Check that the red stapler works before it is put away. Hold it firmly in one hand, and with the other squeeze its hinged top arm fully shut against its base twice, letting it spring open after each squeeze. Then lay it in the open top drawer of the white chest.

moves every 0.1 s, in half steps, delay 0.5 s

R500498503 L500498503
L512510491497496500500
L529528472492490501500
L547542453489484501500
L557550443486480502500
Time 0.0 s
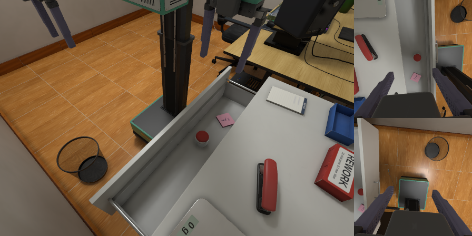C552 R418565371500600500422500562080e389516439 L523558338500600500422500563080e489475400

L561556438483478502500e553520445
L560556440483478502500e556524448
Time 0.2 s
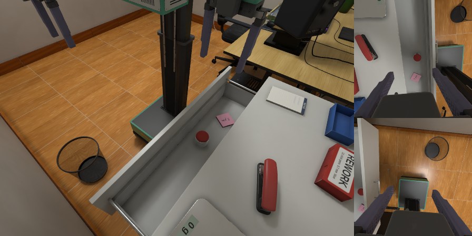C552 R418565371500600500422500562080e389516439 L524559337500600499421500562080e489475399

L560554440483478502500e555530449
L560552440483478502500e554536451
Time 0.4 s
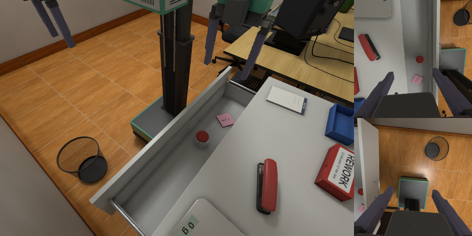C552 R418565371500600500422500562080e389516439 L528563332499600496418502557080e492477394

L561554438484480500500e556542455
L561554438483480499500
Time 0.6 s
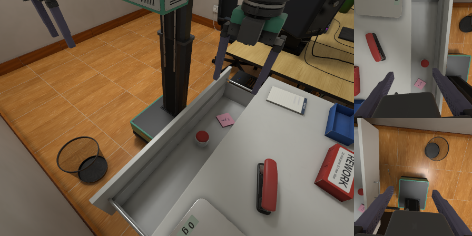C552 R418565371500600500422500562080e389516439 L535569325499600491414504550080e498479387

L561556438482478501500
L560558440483478502500
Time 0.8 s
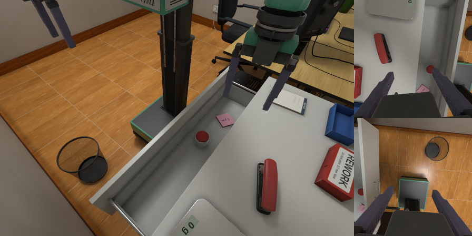C552 R418565371500600500422500562080e389516439 L541575319499599485410505543080e504482382

L552562449484480500500
L540568462484482500500
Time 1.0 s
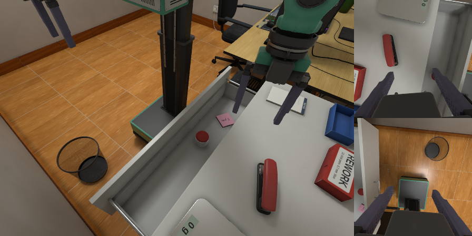C552 R418565371500600500422500562080e389516439 L548581312499598481407506536080e510486377

L523566477489486501500
L510560490492492501500
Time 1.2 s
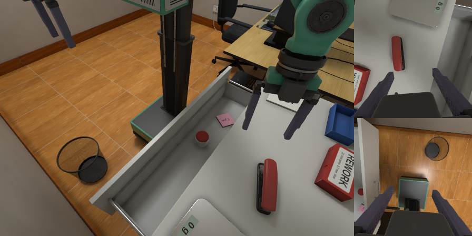C552 R418565371500600500422500562080e389516439 L554588305500597475404508528080e516492373

L501540498
L499516502
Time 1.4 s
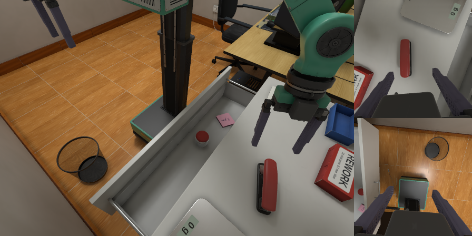C552 R418565371500600500422500562080e389516440 L560595300502596471403508521080e521498369

L498500503498498499500
hold
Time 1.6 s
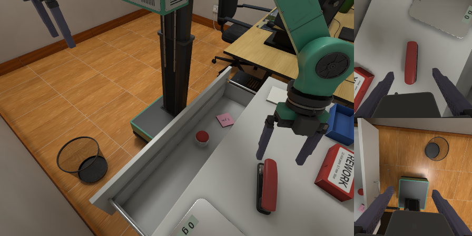C552 R418565371500600500422500562080e389516440 L563602297503594467401508515080e525504367

hold
hold
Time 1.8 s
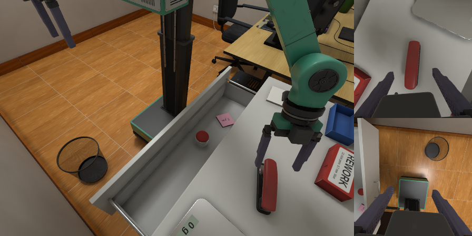C552 R418565371500600500422500562080e389516440 L563607296503594466401508514080e527506367

hold
hold
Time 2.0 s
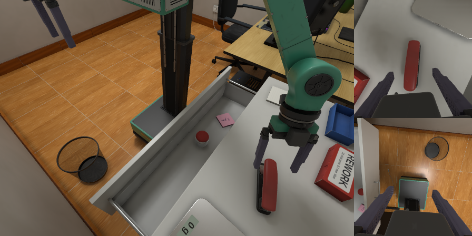C552 R418565371500600500422500562080e389516440 L563608296504594465401509513080e527506367

L499496504
hold
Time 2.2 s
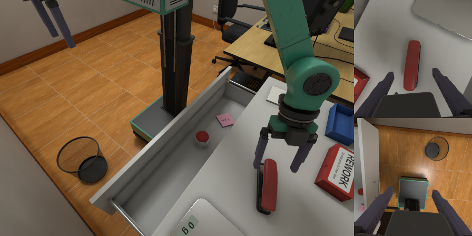C552 R418565371500600500422500562080e389516439 L563608296504594465401509513080e527506367

L499496504
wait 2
L495520481500502500492
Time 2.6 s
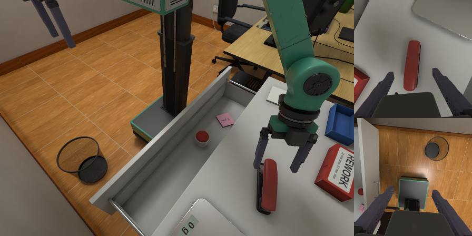C552 R418565371500600500422500562080e389516439 L563608296504594465401509513080e527506367

L489544459500504500500
L489558453500504500500
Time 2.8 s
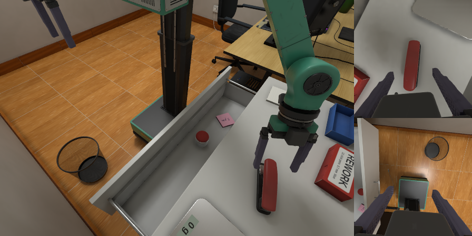C552 R418565371500600500422500562080e389516439 L563608296504594465401509513080e527506367

L491560460
L496554476
L499544489497502500490
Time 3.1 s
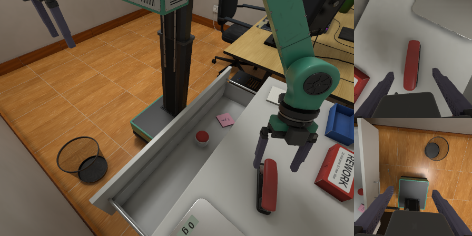C552 R418565371500600500422500562080e389516439 L563608296504594465401509513080e527508366

Re504500495 L500534497e495554496
L500528500499500502492e490550497
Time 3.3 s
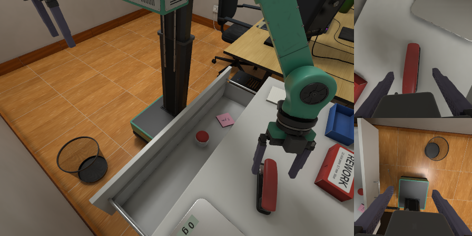C552 R418565371500600500422500562080e389516439 L562614291503594465401509514072e527517363

L498518499e493538499
L496510499498500499493e492524497
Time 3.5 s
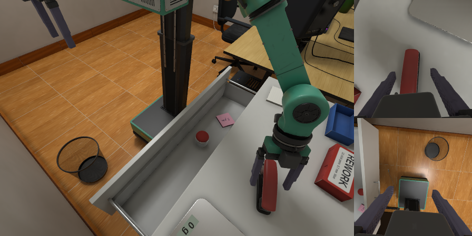C552 R418565371500600500422500562080e389516439 L561621286503594466402509515072e528525362

L497506500e492516497
L498504503500500500493e494512501
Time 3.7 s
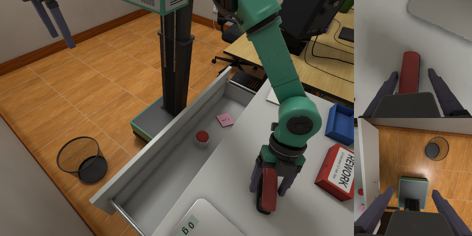C552 R418565371500600500422500562080e389516440 L561625285503594465402509515062e528530362

Le496512499
L498498503
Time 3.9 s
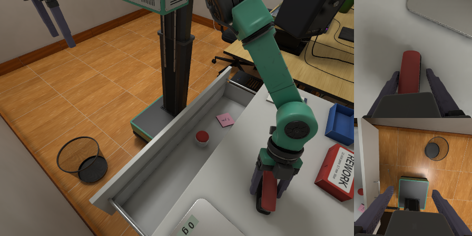C552 R418565371500600500422500562080e389516440 L561628285503594465402508515055e527534362

hold
hold
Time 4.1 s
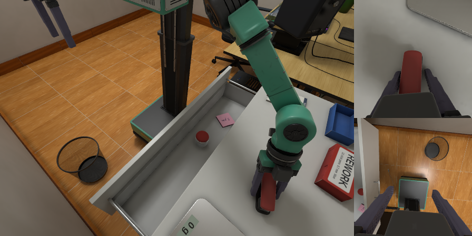C552 R418565371500600500422500562080e389516439 L561629285503594465402509516048e526536361

L500496503498500499493
L500496503498500499495
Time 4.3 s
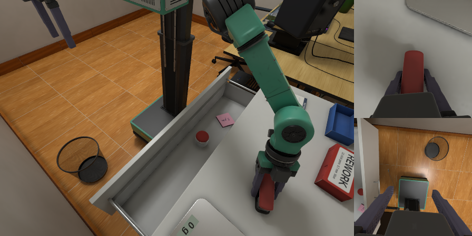C552 R418565371500600500422500562080e389516440 L561630285503594465402509516041e525537361

L500498503
hold
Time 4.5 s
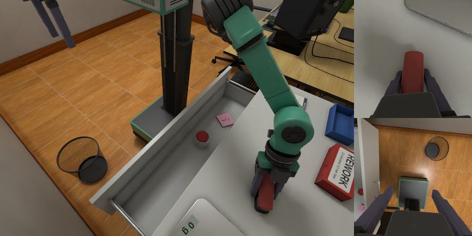C552 R418565371500600500422500562080e389516440 L561630285503594465402509516041e525537361

L500498503500500500490
L500498503500500500490
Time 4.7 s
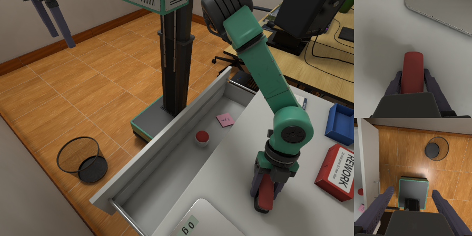C552 R418565371500600500422500562080e389516440 L561630285503594465402509516038e525537361

L500498503500500500490
hold
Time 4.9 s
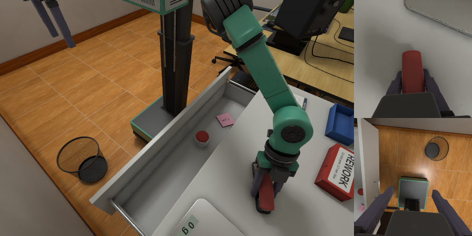C552 R418565371500600500422500562080e389516439 L561630285503594465402509516038e525536361

hold
hold
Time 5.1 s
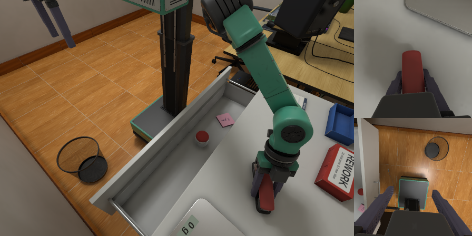C552 R418565371500600500422500562080e389516439 L561630285503594465402509516038e525537361

hold
hold
hold
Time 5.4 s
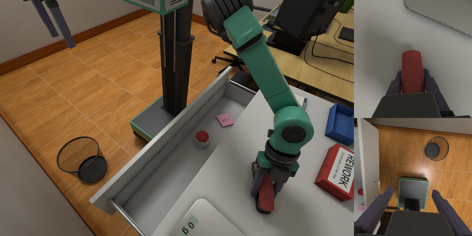C552 R418565371500600500422500562080e389516439 L561630285502594465402508516038e525537361

hold
R522504497492506494500 L498462506e476470492
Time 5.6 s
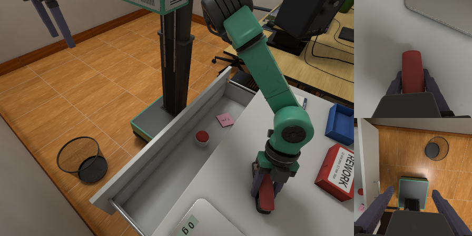C552 R418565371500600500422500562080e389516439 L561630285502594465402508516038e525537361

R546510490483512489500e494506501 L495426509e460438489
R558512487478516486500e491514505 L481402518503496500500
R564512487475518483500e491516505 L464398530507494501500
R567514486475518483500 L435420543515488504500
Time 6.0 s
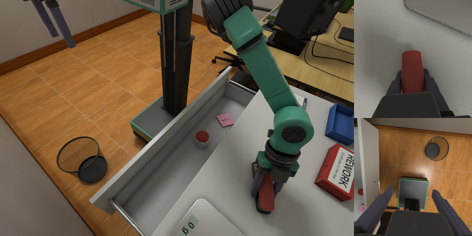C552 R418565371500600500422500562080e389516439 L561630285502594465402508516038e525537361

R568514485475518483500 L414452552522484504500
R569514480474520482500 L401478555525482504500
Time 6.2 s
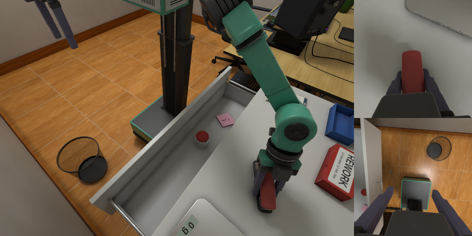C552 R423566369504600495425506566080e388517440 L561623285502594465402508516038e521530360

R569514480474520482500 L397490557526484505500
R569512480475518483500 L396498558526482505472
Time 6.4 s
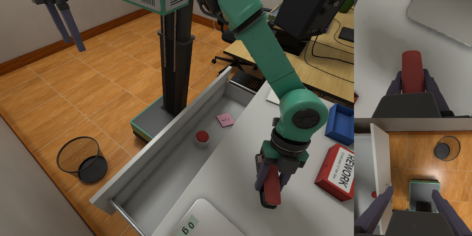C552 R430568368509599486430516569080e387518441 L557613288503594467401508514038e515520360

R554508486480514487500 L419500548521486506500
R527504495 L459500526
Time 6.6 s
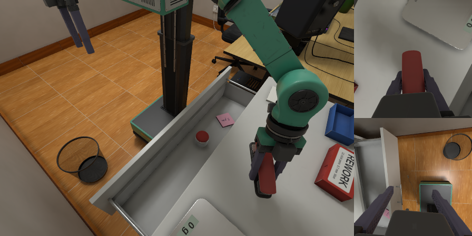C552 R437569366513596476436526572080e386520441 L549608293503596474401506508037e507515361

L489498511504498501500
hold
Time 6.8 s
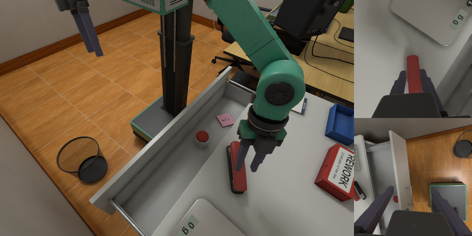C552 R444571363517593466443537574080e386522441 L538607298503598483400504503028e498512363

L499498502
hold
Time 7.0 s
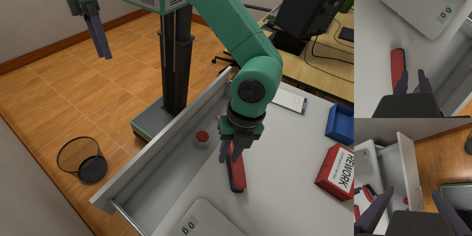C552 R450572361519589459450545574080e387524440 L529607303502599490400502497000e491512364

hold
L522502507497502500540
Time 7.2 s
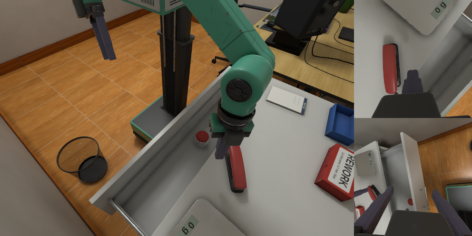C552 R451573361519588458450546573080e387525440 L528607304502600492400502496000e490512365

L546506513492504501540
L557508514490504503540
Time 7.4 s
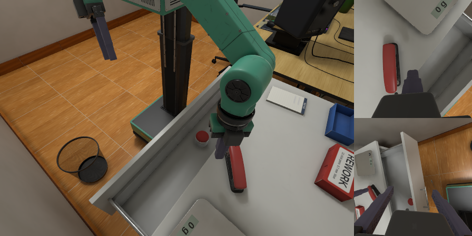C552 R451573361520588458450546573080e387525440 L528607304502600492400502496000e490512364

L557508514490504503540
L551508512492504501540
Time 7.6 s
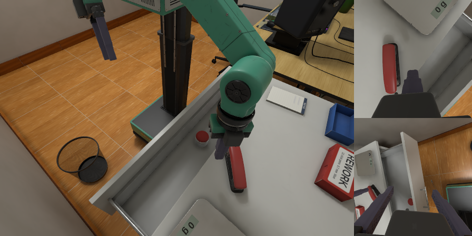C552 R451573361520588458450546573080e387525440 L528607304502600492400502496000e490512364

L541506509493502499500
L523500506
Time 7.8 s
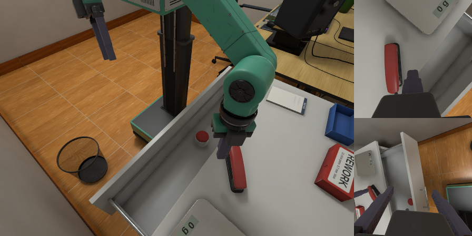C552 R451573361520588458450546573080e387525440 L532608304502599490400502498024e493511364

L509498505497500500500
hold
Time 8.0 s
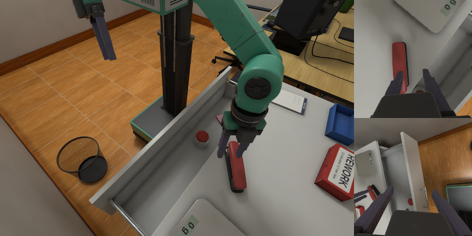C552 R451573361520588458450546573080e387525440 L538609306500599486400500499065e497511363

hold
L499520479498500499492
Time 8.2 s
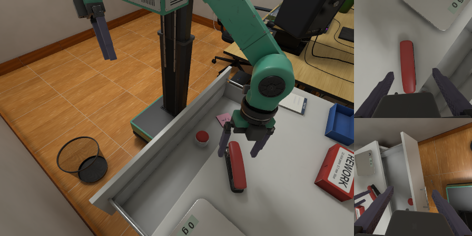C552 R451573361520588458450546573080e387525440 L543610306500599484400500500080e500510363

L499542456
L501556453500500500500
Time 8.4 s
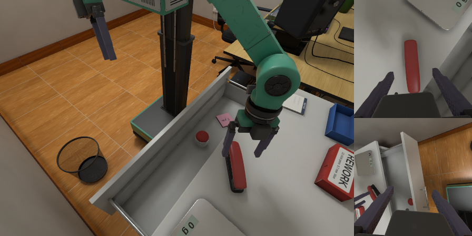C552 R451573361520588458450546573080e387525440 L544610307500599483400500500080e501510363

L502558461
L501554476
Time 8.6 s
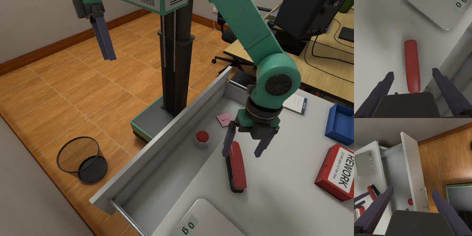C552 R451573361520588458450546573080e387525440 L544610307500598483400500500080e501510363

L499546492498500499490
L498536499
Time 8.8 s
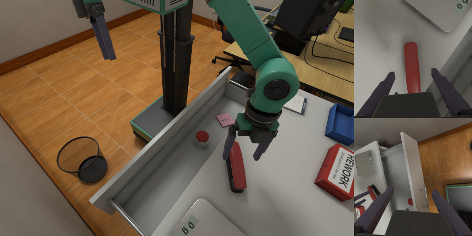C552 R451572361520588457450546573080e387525440 L544614302500598482400500500072e503515361

L498528499497500500492
L500518500
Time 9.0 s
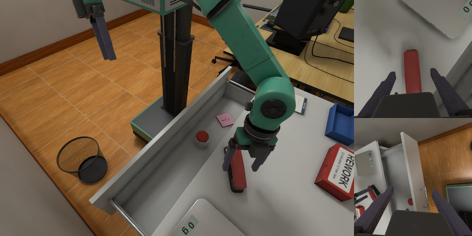C552 R451573361520588458450546573080e387525440 L544621297500599483400500501072e506523359

L500510503
L499502502
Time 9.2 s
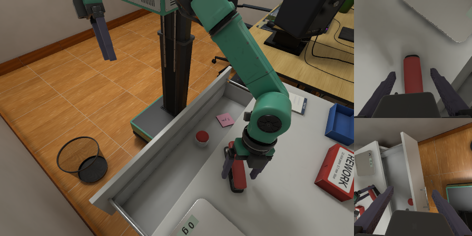C552 R451573361520588458450546573080e387525440 L544627296500599483400500501062e508528359

L500500503500500500460
L500500503500500500460
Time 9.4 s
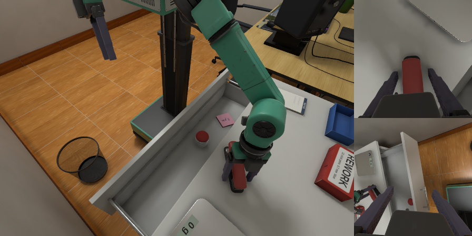C552 R451572361520588457450546573080e387525440 L544630296500598483400500501054e509531359

L500500503500500500490
L498500503500500500490
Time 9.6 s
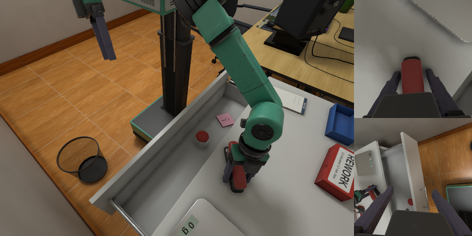C552 R451573361520588458450546573080e387525440 L544631296500598482400500501054e509531359

L498500503500500500490
hold
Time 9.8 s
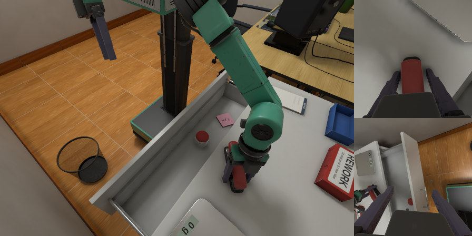C552 R451572361520588457450546573080e387525440 L544631296500598482400500501038e509532359

hold
hold
hold
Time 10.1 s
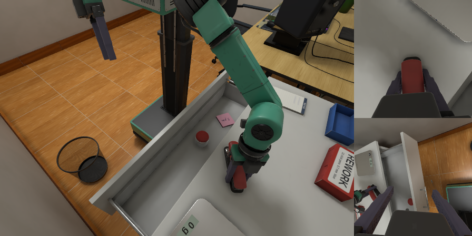C552 R451573361520588458450546573080e387525440 L544631296500598482400500500038e509532359

R517506501492498494500 L499468504
R535512497486496489500 L498434506
R547514499482494484500 L492408514503496500500
R551514499479494481500 L483402528504488501500
R554516499478494480500 L472416542508478503500
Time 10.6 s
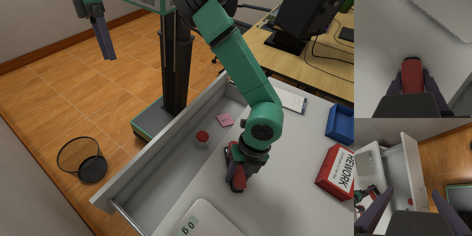C552 R451573361520588458450546573080e387525440 L544631296500598482400500500038e509532359

R557518499478492480500 L464440553512470504500
R558518497478492480500 L460464555513468505500e454466520
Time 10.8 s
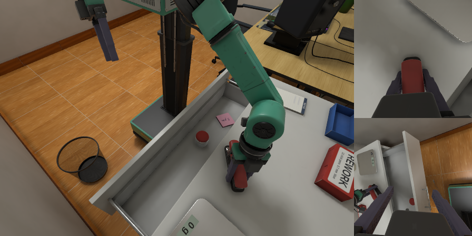C552 R455574360523586454451551570080e386527440 L544625296500598482400500501038e507527359

R556518496478492480500 L457478555513466505500e461474518
R555516498478494480500 L457484555512466504500
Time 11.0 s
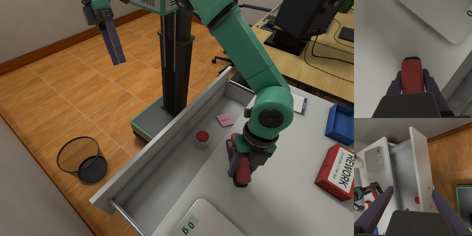C552 R460576360530580448453559566080e386531440 L543616298500599483400500497038e503519360

R556516500476494479500 L458486556513466503500
R554514499476494479500e524572511 L456486557513466505500
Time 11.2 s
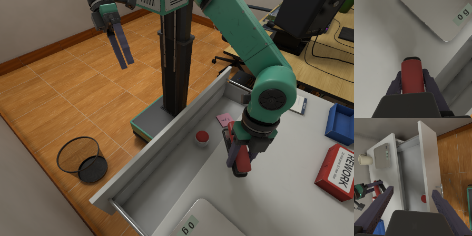C552 R466578359537574443456568559080e386537440 L539609303500599487401498486038e497514362

R554514499476492482500 L456486557513466505500
R551514499478492483500 L458488554512468504500
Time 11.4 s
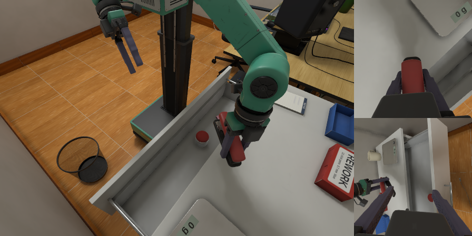C552 R472580358544566439460575552080e387543441 L535607308500600491403497474038e493510364

R546512500481494482500 L461488550512470504500
R537510501484496485500 L465488544509474505500
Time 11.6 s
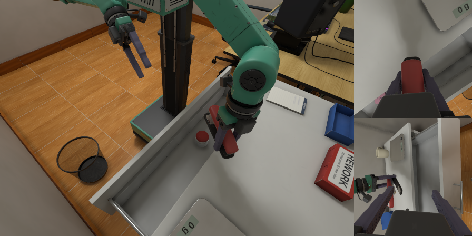C552 R478582358550557435465582545080e389551442 L530606314500600495407498462038e488508367

R529508502487496490500 L473490535508480503500
R518504504492498494500 L484494520506488502500
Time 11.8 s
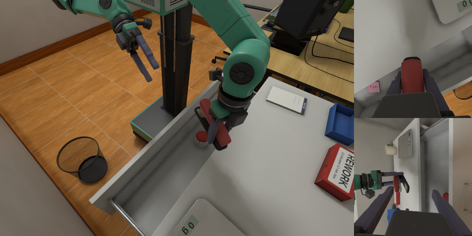C552 R484584358555548432469588537080e392558443 L526605320498600500413498451038e484507369

L495496509
hold
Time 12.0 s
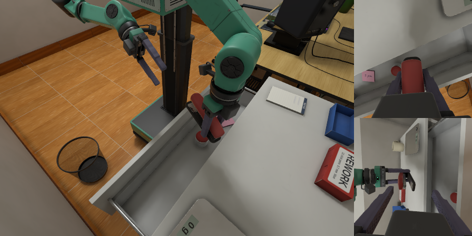C552 R489585357560540430474592531080e396566445 L521604325497600503419499442038e481506371

hold
hold
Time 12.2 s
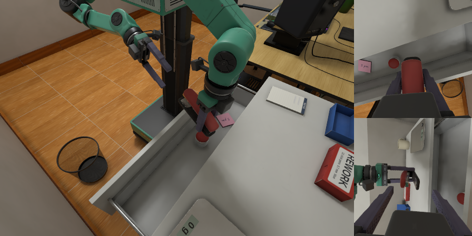C552 R492586357562534430477594526080e399571447 L518603328495600505424500436038e479505373

L499496504
R499496504
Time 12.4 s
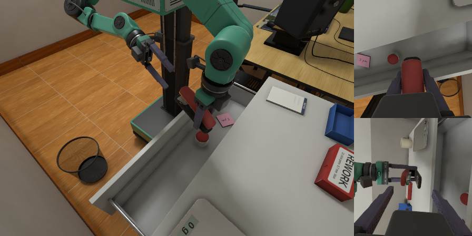C552 R493587357563533429479595525080e400572448 L518603329495600507425501434038e478505373

R498494506
hold
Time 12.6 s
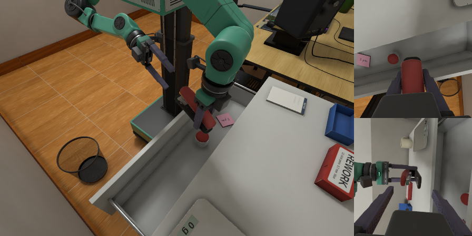C552 R493587357563533429479595525080e400572448 L518603329495600507425501434038e478505373

hold
hold
R520506480
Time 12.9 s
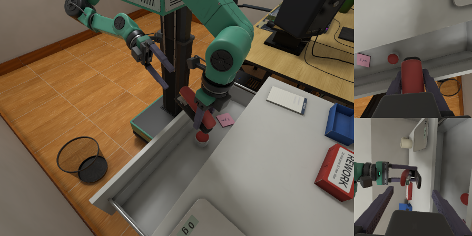C552 R493587357563533429479595525080e400572448 L518603329495600507425500434038e478505373

R539512460500502500496
R546514455e557502466
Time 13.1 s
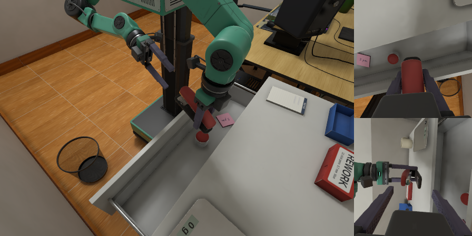C552 R493586358563533429479595525080e400572448 L518603329495600507425500434038e478505373

R539514460501502498490e549496470
R529510469
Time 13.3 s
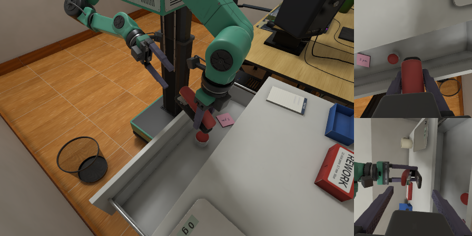C552 R493586358563533429479595525080e400572448 L518603329495600507425500434038e478505373

R520508478500500500493
R509512492
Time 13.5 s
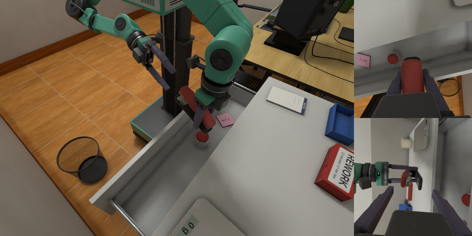C552 R497588353562533429479595525080e405573445 L518603329495600507425500434038e478505373

R502516501
R498512506
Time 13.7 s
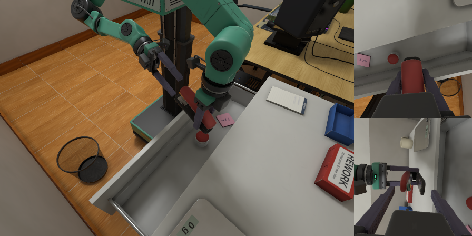C552 R501589348562533429479594525070e411573442 L518603329495600507425500434038e478505373

hold
hold
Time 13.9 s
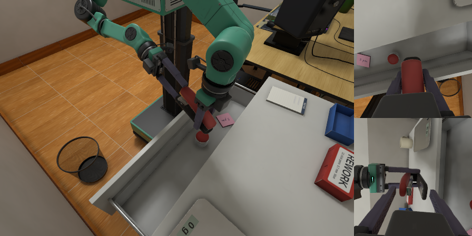C552 R504590345562533429479594526063e414572440 L518603329495600507425500434038e478505373

R500502503500500500460
R500502503500500500460
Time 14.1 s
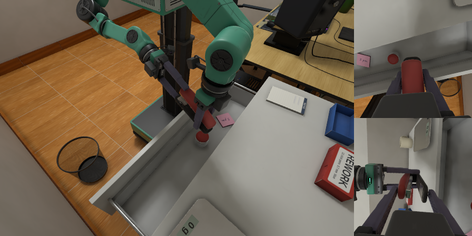C552 R504592345562532429479595525064e415573440 L518604329495600506425500434038e478505373

R500502503502500501460
R503498502502500501490
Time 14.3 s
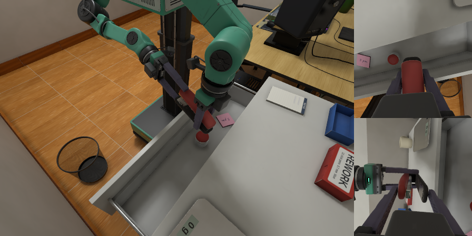C552 R504592345562532429480595525063e415574441 L518604329495600506425500434038e478505373

R502498501502500501490
R500498503500500500490
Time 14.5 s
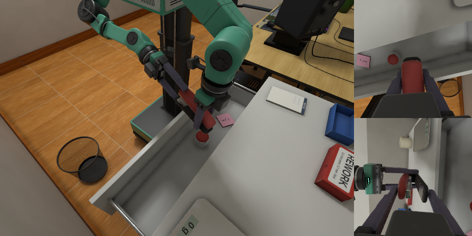C552 R504593345562532428480595525057e415574441 L518604329495600506425500434038e478505373

hold
hold
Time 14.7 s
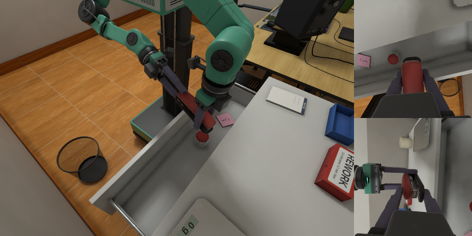C552 R504593345562532429479595525041e415574441 L518603329495600507425501434038e478505373

hold
hold
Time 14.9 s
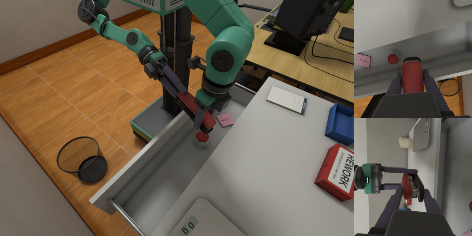C552 R504593345562533429479595525041e415574441 L518603329495600507425501434038e478505373

R503490500
R506482499502500501527
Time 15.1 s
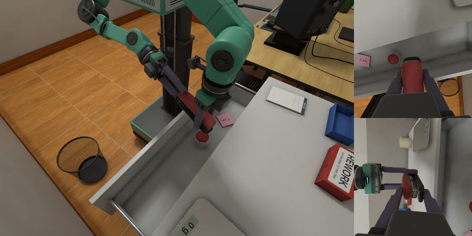C552 R504593345562532429479595525041e415574441 L518603329495600507425501434038e478505373

R506484499
hold
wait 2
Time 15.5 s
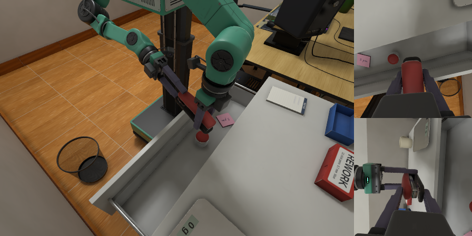C552 R504593345562532429479595525041e415574441 L518603329495600507425501434038e478505373

hold
R498500503498500499494
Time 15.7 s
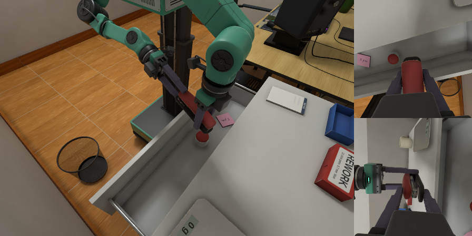C552 R504591345562533429479594525066e415572439 L518603329495600507425500434038e478505373

R496506505
R497512508
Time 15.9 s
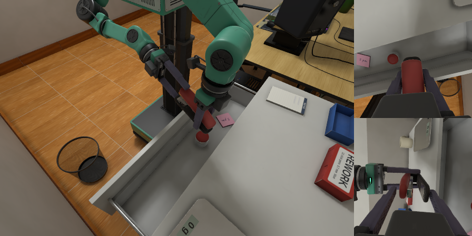C552 R504591345562533429479594525068e415572439 L518603329495600507425500434038e478505373

R498510506
R499506504
hold
R500502503502500501460
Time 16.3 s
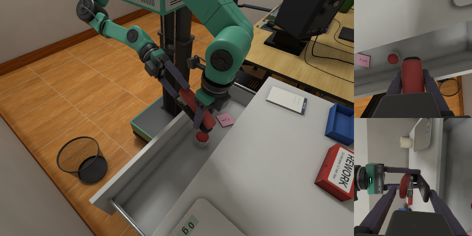C552 R504591345562533429479595525067e415573440 L518603329495600507425500434038e478505373

R500502503502500501460
R502498504502500501490
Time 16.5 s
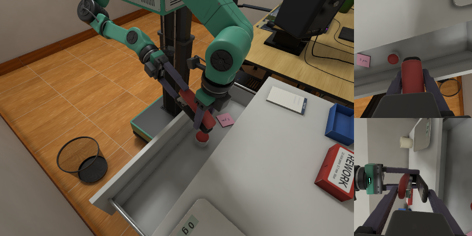C552 R504592345562532429480595525063e415574441 L518604329495600506425500434038e478505373

R502500504502500501490
R500500503500500500490
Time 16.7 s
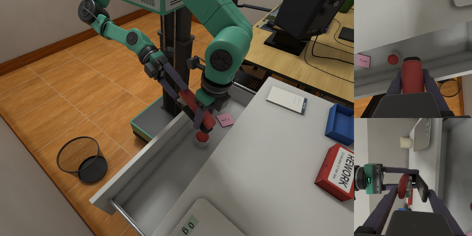C552 R504592345562532428480595524063e415574441 L518604329495600506425500434038e478505373

R502500501500500500490
hold
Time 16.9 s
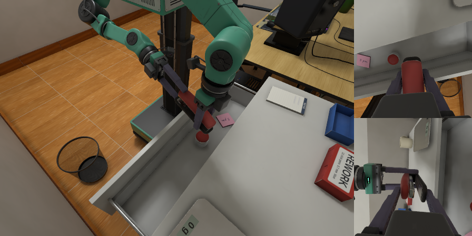C552 R504593345562532429480595525041e415574441 L518603329495600507425500434038e478505373

hold
hold
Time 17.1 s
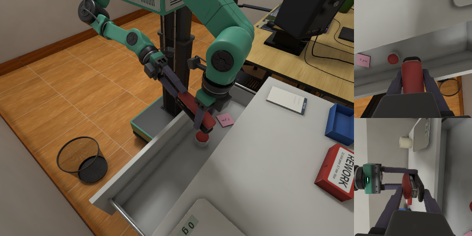C552 R504593345562532429479595525041e415574441 L518603329495600507425501434038e478505373

hold
hold
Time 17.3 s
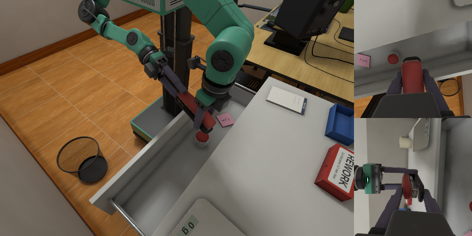C552 R504593345562532428480595525041e415574441 L518603329495600507425501434038e478505373

R504490501
R506482499502500501527
hold
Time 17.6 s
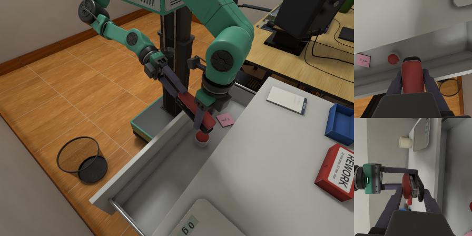C552 R504593345562532429480595525041e415574441 L518603329495600507425501434038e478505373

hold
R500498503
R495494506498500499508
R479488527
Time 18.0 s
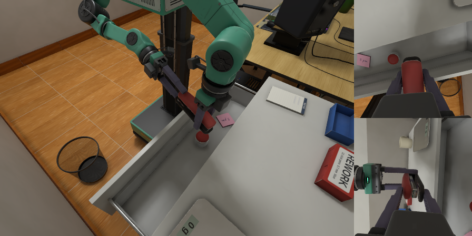C552 R504592345562532429480595525040e415573440 L518603329495600507425501434038e478505373

R459480549e445498525 L502498501
R445474566500500500500e427494535 L510508485497508500500
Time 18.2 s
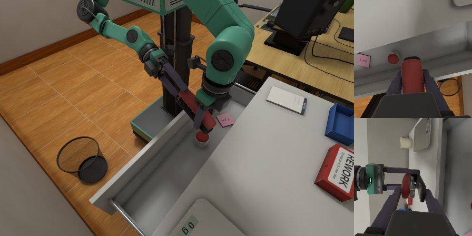C552 R504591345562533429479594526068e415573440 L518603329495600507425500434038e478505373

R438472573e423490544 L516520470496516502500
R433474572e422488554 L511528470494526501500
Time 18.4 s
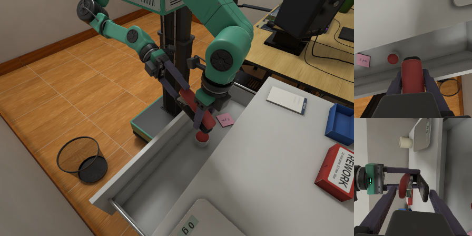C552 R504591345562533429479594526076e415573440 L518603329495600507425500434038e478505373

R430476570e425482560 L498528480493532499500
R420482560e427474565 L486526489490536500500
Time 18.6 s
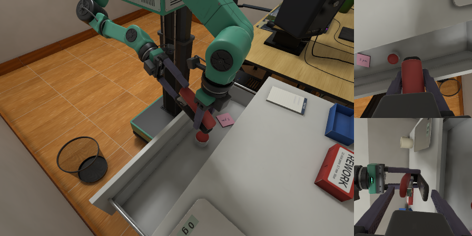C552 R502589348562532429480595525076e409573443 L518603329495600507425500434038e478505373

R409490548e431464565 L480524497490536500500
R408496537 L478524498492536501500
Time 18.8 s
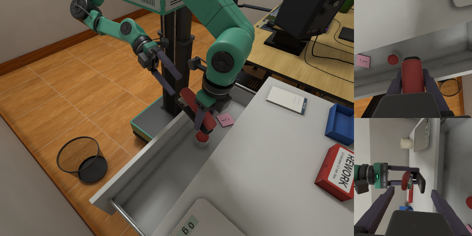C552 R495587355562532428480595525076e401572448 L519605326495600506422500437038e481507370

R414498532 L478524496493536499500
R427498525 L481524495493536499500e505502497
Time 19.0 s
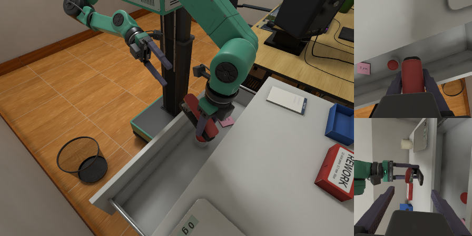C552 R488584362562533428479595525076e393571454 L520609323495600505416499445038e482509369

R442498518 L481524495492536501500
R467498513 L481522495492536501500
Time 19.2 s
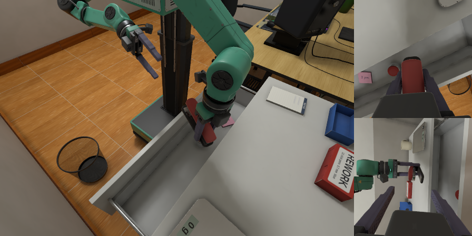C552 R479583368562533428479595525076e385567461 L518612322495600502410497457038e482509369

R488498506 L480524497492536501500
L480524497493536499500
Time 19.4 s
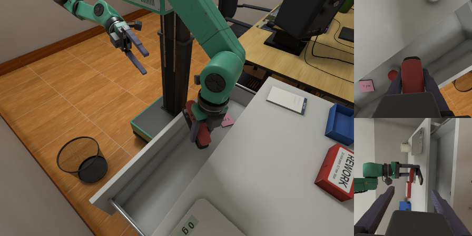C552 R470582372562532428480595525076e380563468 L516615322496600500405496470038e482510369

L480526497493536499500
L478526496492536501500
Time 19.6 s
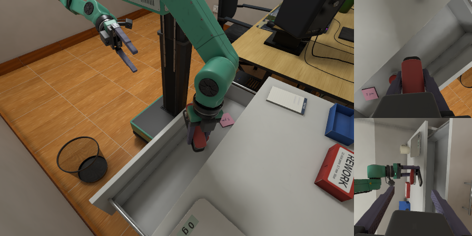C552 R462582374562533428480595525076e377560473 L514618321496600498402495483038e483510368

L477528497492536501500e497520495
L478530498493536499500e484532498
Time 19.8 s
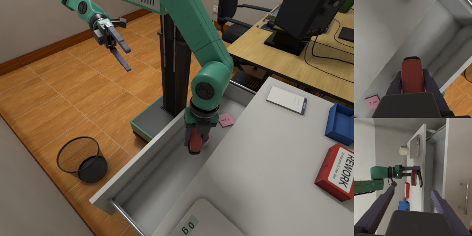C552 R460582375562532429480595525076e376559474 L512621320495600496400495497038e483510368

L480536497493536499500e481542498
L478544496492538501500e473556502
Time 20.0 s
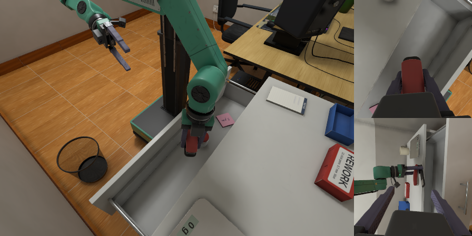C552 R460582374562532429480595525076e376559474 L510624319494600494401495510038e484511367

L480554497492536501500e468574505
Re500500500 L484572498493532499500e470594509
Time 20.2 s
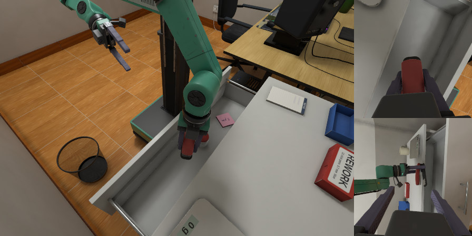C552 R459582374562533429480595525076e376559474 L507627318493599491403495524038e484513367

L486588499494524498500e479612514
L492598501496514499500e490620523
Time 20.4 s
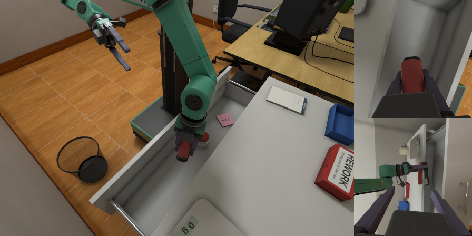C552 R460582374562533429479595525076e376559474 L505631318492599490407496537038e482517366

L496602502e509622527
L502602501e527618531
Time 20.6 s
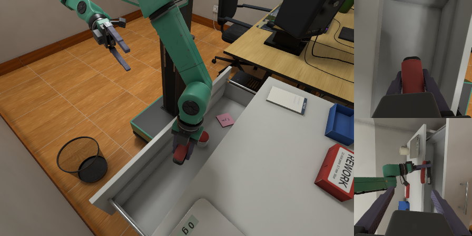C552 R459582374562533429479595525076e376559474 L503636317490599488413497549038e479525367

L502596501e541608532
L502576504e543584529
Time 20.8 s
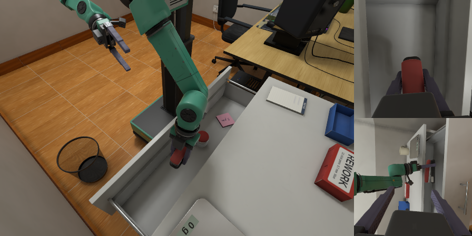C552 R459582374562533429480595525076e376559474 L501645317489599488419498559038e477537368

L500554503e542558520
L500538503e539540515
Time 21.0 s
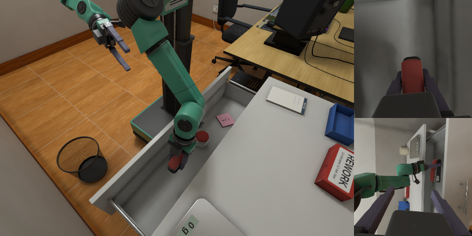C552 R459582374562533429480595525076e376559474 L500656316488599487422499562038e477550371

L502526501e534528509
L500516503e523518506
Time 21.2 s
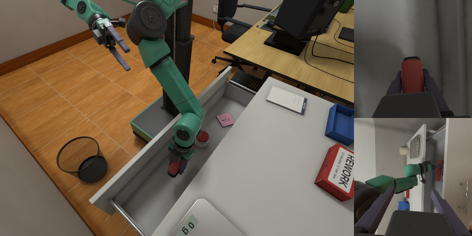C552 R459582374562533429480595525076e376559474 L500668316488599487422499562038e482561374

L502506501e513512505
hold
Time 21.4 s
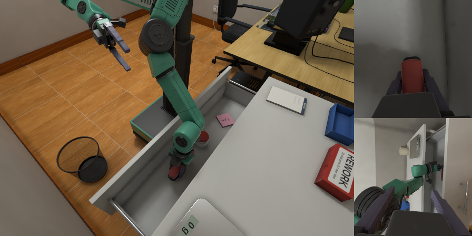C552 R460582374562533429479595525076e376559474 L500675317488598487422499562038e486568376

L499500502
hold
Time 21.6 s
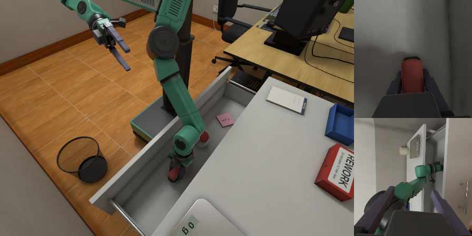C552 R460582374562533429480595525076e376559474 L500679317488598487421499562038e490571378

hold
hold
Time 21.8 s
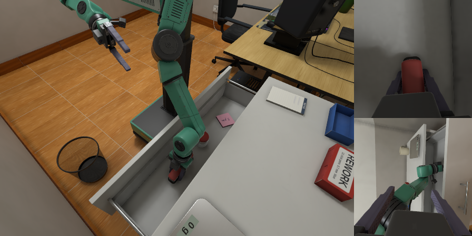C552 R460582374562533429480595525076e376559474 L500681317488598487421499562038e491572378

hold
R502500501
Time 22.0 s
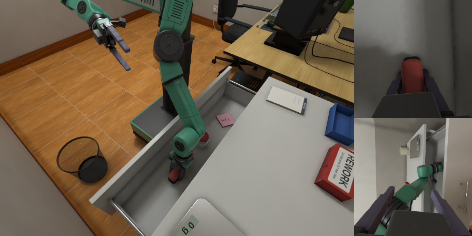C552 R460582375562532429480595525076e376559474 L500681317488598487421499562038e492573378

R502502501
hold
R500500500
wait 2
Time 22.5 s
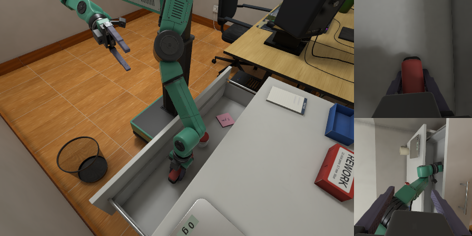C552 R460582375562532429480595525076e376559474 L500681317488598487421499562038e492573378

L500500503500500500521
L500494503
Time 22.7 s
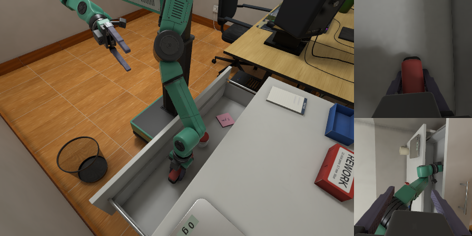C552 R460583374562532429480595525076e376559474 L500681317488598487421499562038e492573378

L500470503
L500442500
L499418502
L499404504500500500514
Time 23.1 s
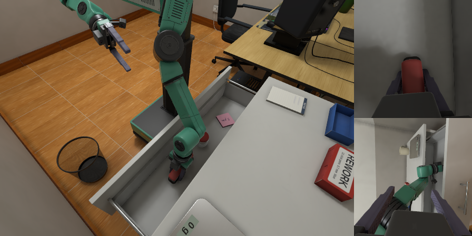C552 R460583374562532429480595525076e376559474 L500681317488598487421499562038e491573378

L500396503
L502394501
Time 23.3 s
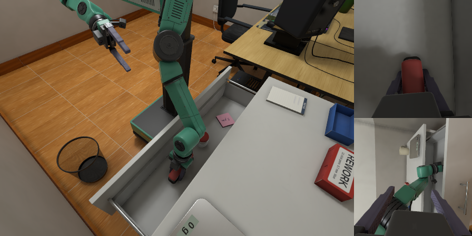C552 R460583374562533429480595525076e376559474 L500680317488598487421499562058e488571378

L502394501
L500394503
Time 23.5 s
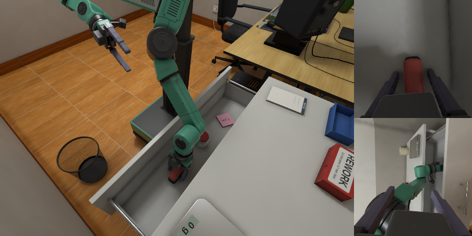C552 R460583374562533429480595525076e376559474 L500673316488598486421499562059e481567378

L500394503
L500396503501502498508
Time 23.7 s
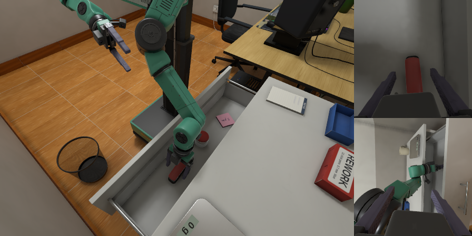C552 R460583374562532429480595525076e376559474 L500663317488598486421499562073e474560378

L500404503
L500418503
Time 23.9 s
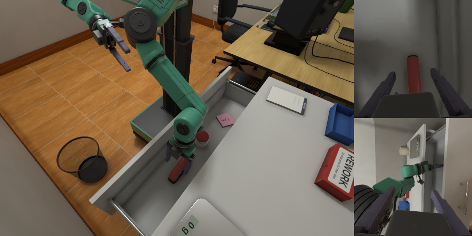C552 R460583374562532429480595525076e376559474 L500652316488598486421499562073e470554379

L500450503
hold
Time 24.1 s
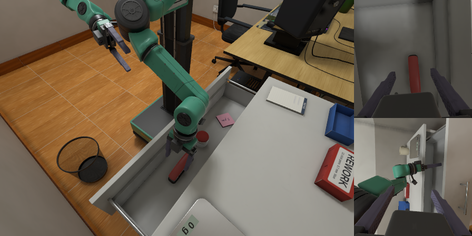C552 R460583374562532429480595525076e376559474 L500641317488598486421499562073e466549379

hold
hold
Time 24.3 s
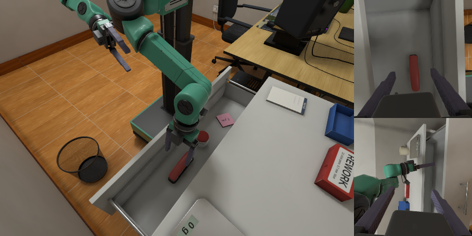C552 R460583374562532429480595525076e376559474 L500630317489598486422500562073e463543380

hold
hold
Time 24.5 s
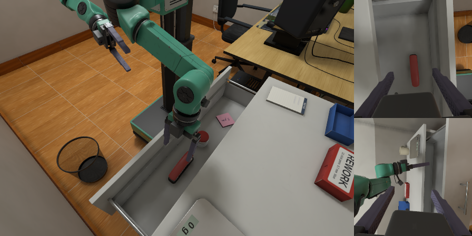C552 R460583374562532429480595525076e376559474 L500622317489598486422500562080e462540381

hold
hold
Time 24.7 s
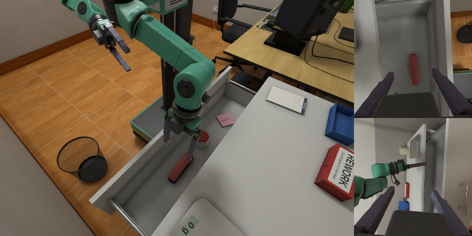C552 R460583374562532429480595525076e376559474 L500621317489598486422500562080e462540381

hold
hold
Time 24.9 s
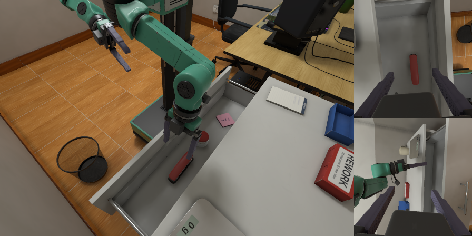C552 R460583374562533429480595525076e376559474 L500621317489598486422500562080e462540381

hold
hold
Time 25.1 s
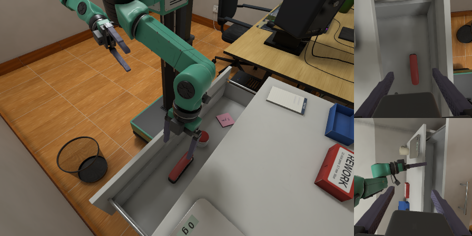C552 R460583374562532429480595525076e376559474 L500621317489598486422500562080e462540381

hold
hold
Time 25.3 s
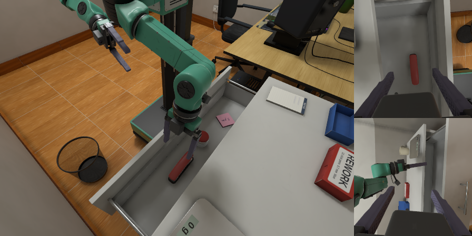C552 R460583374562532429480595525076e376559474 L500621317489598486422500562080e462540381

hold
hold
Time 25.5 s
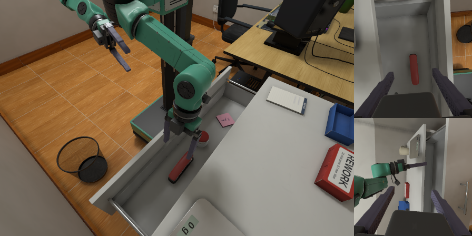C552 R460583374562533429480595525076e376559474 L500621317489598486422500562080e462540381

done
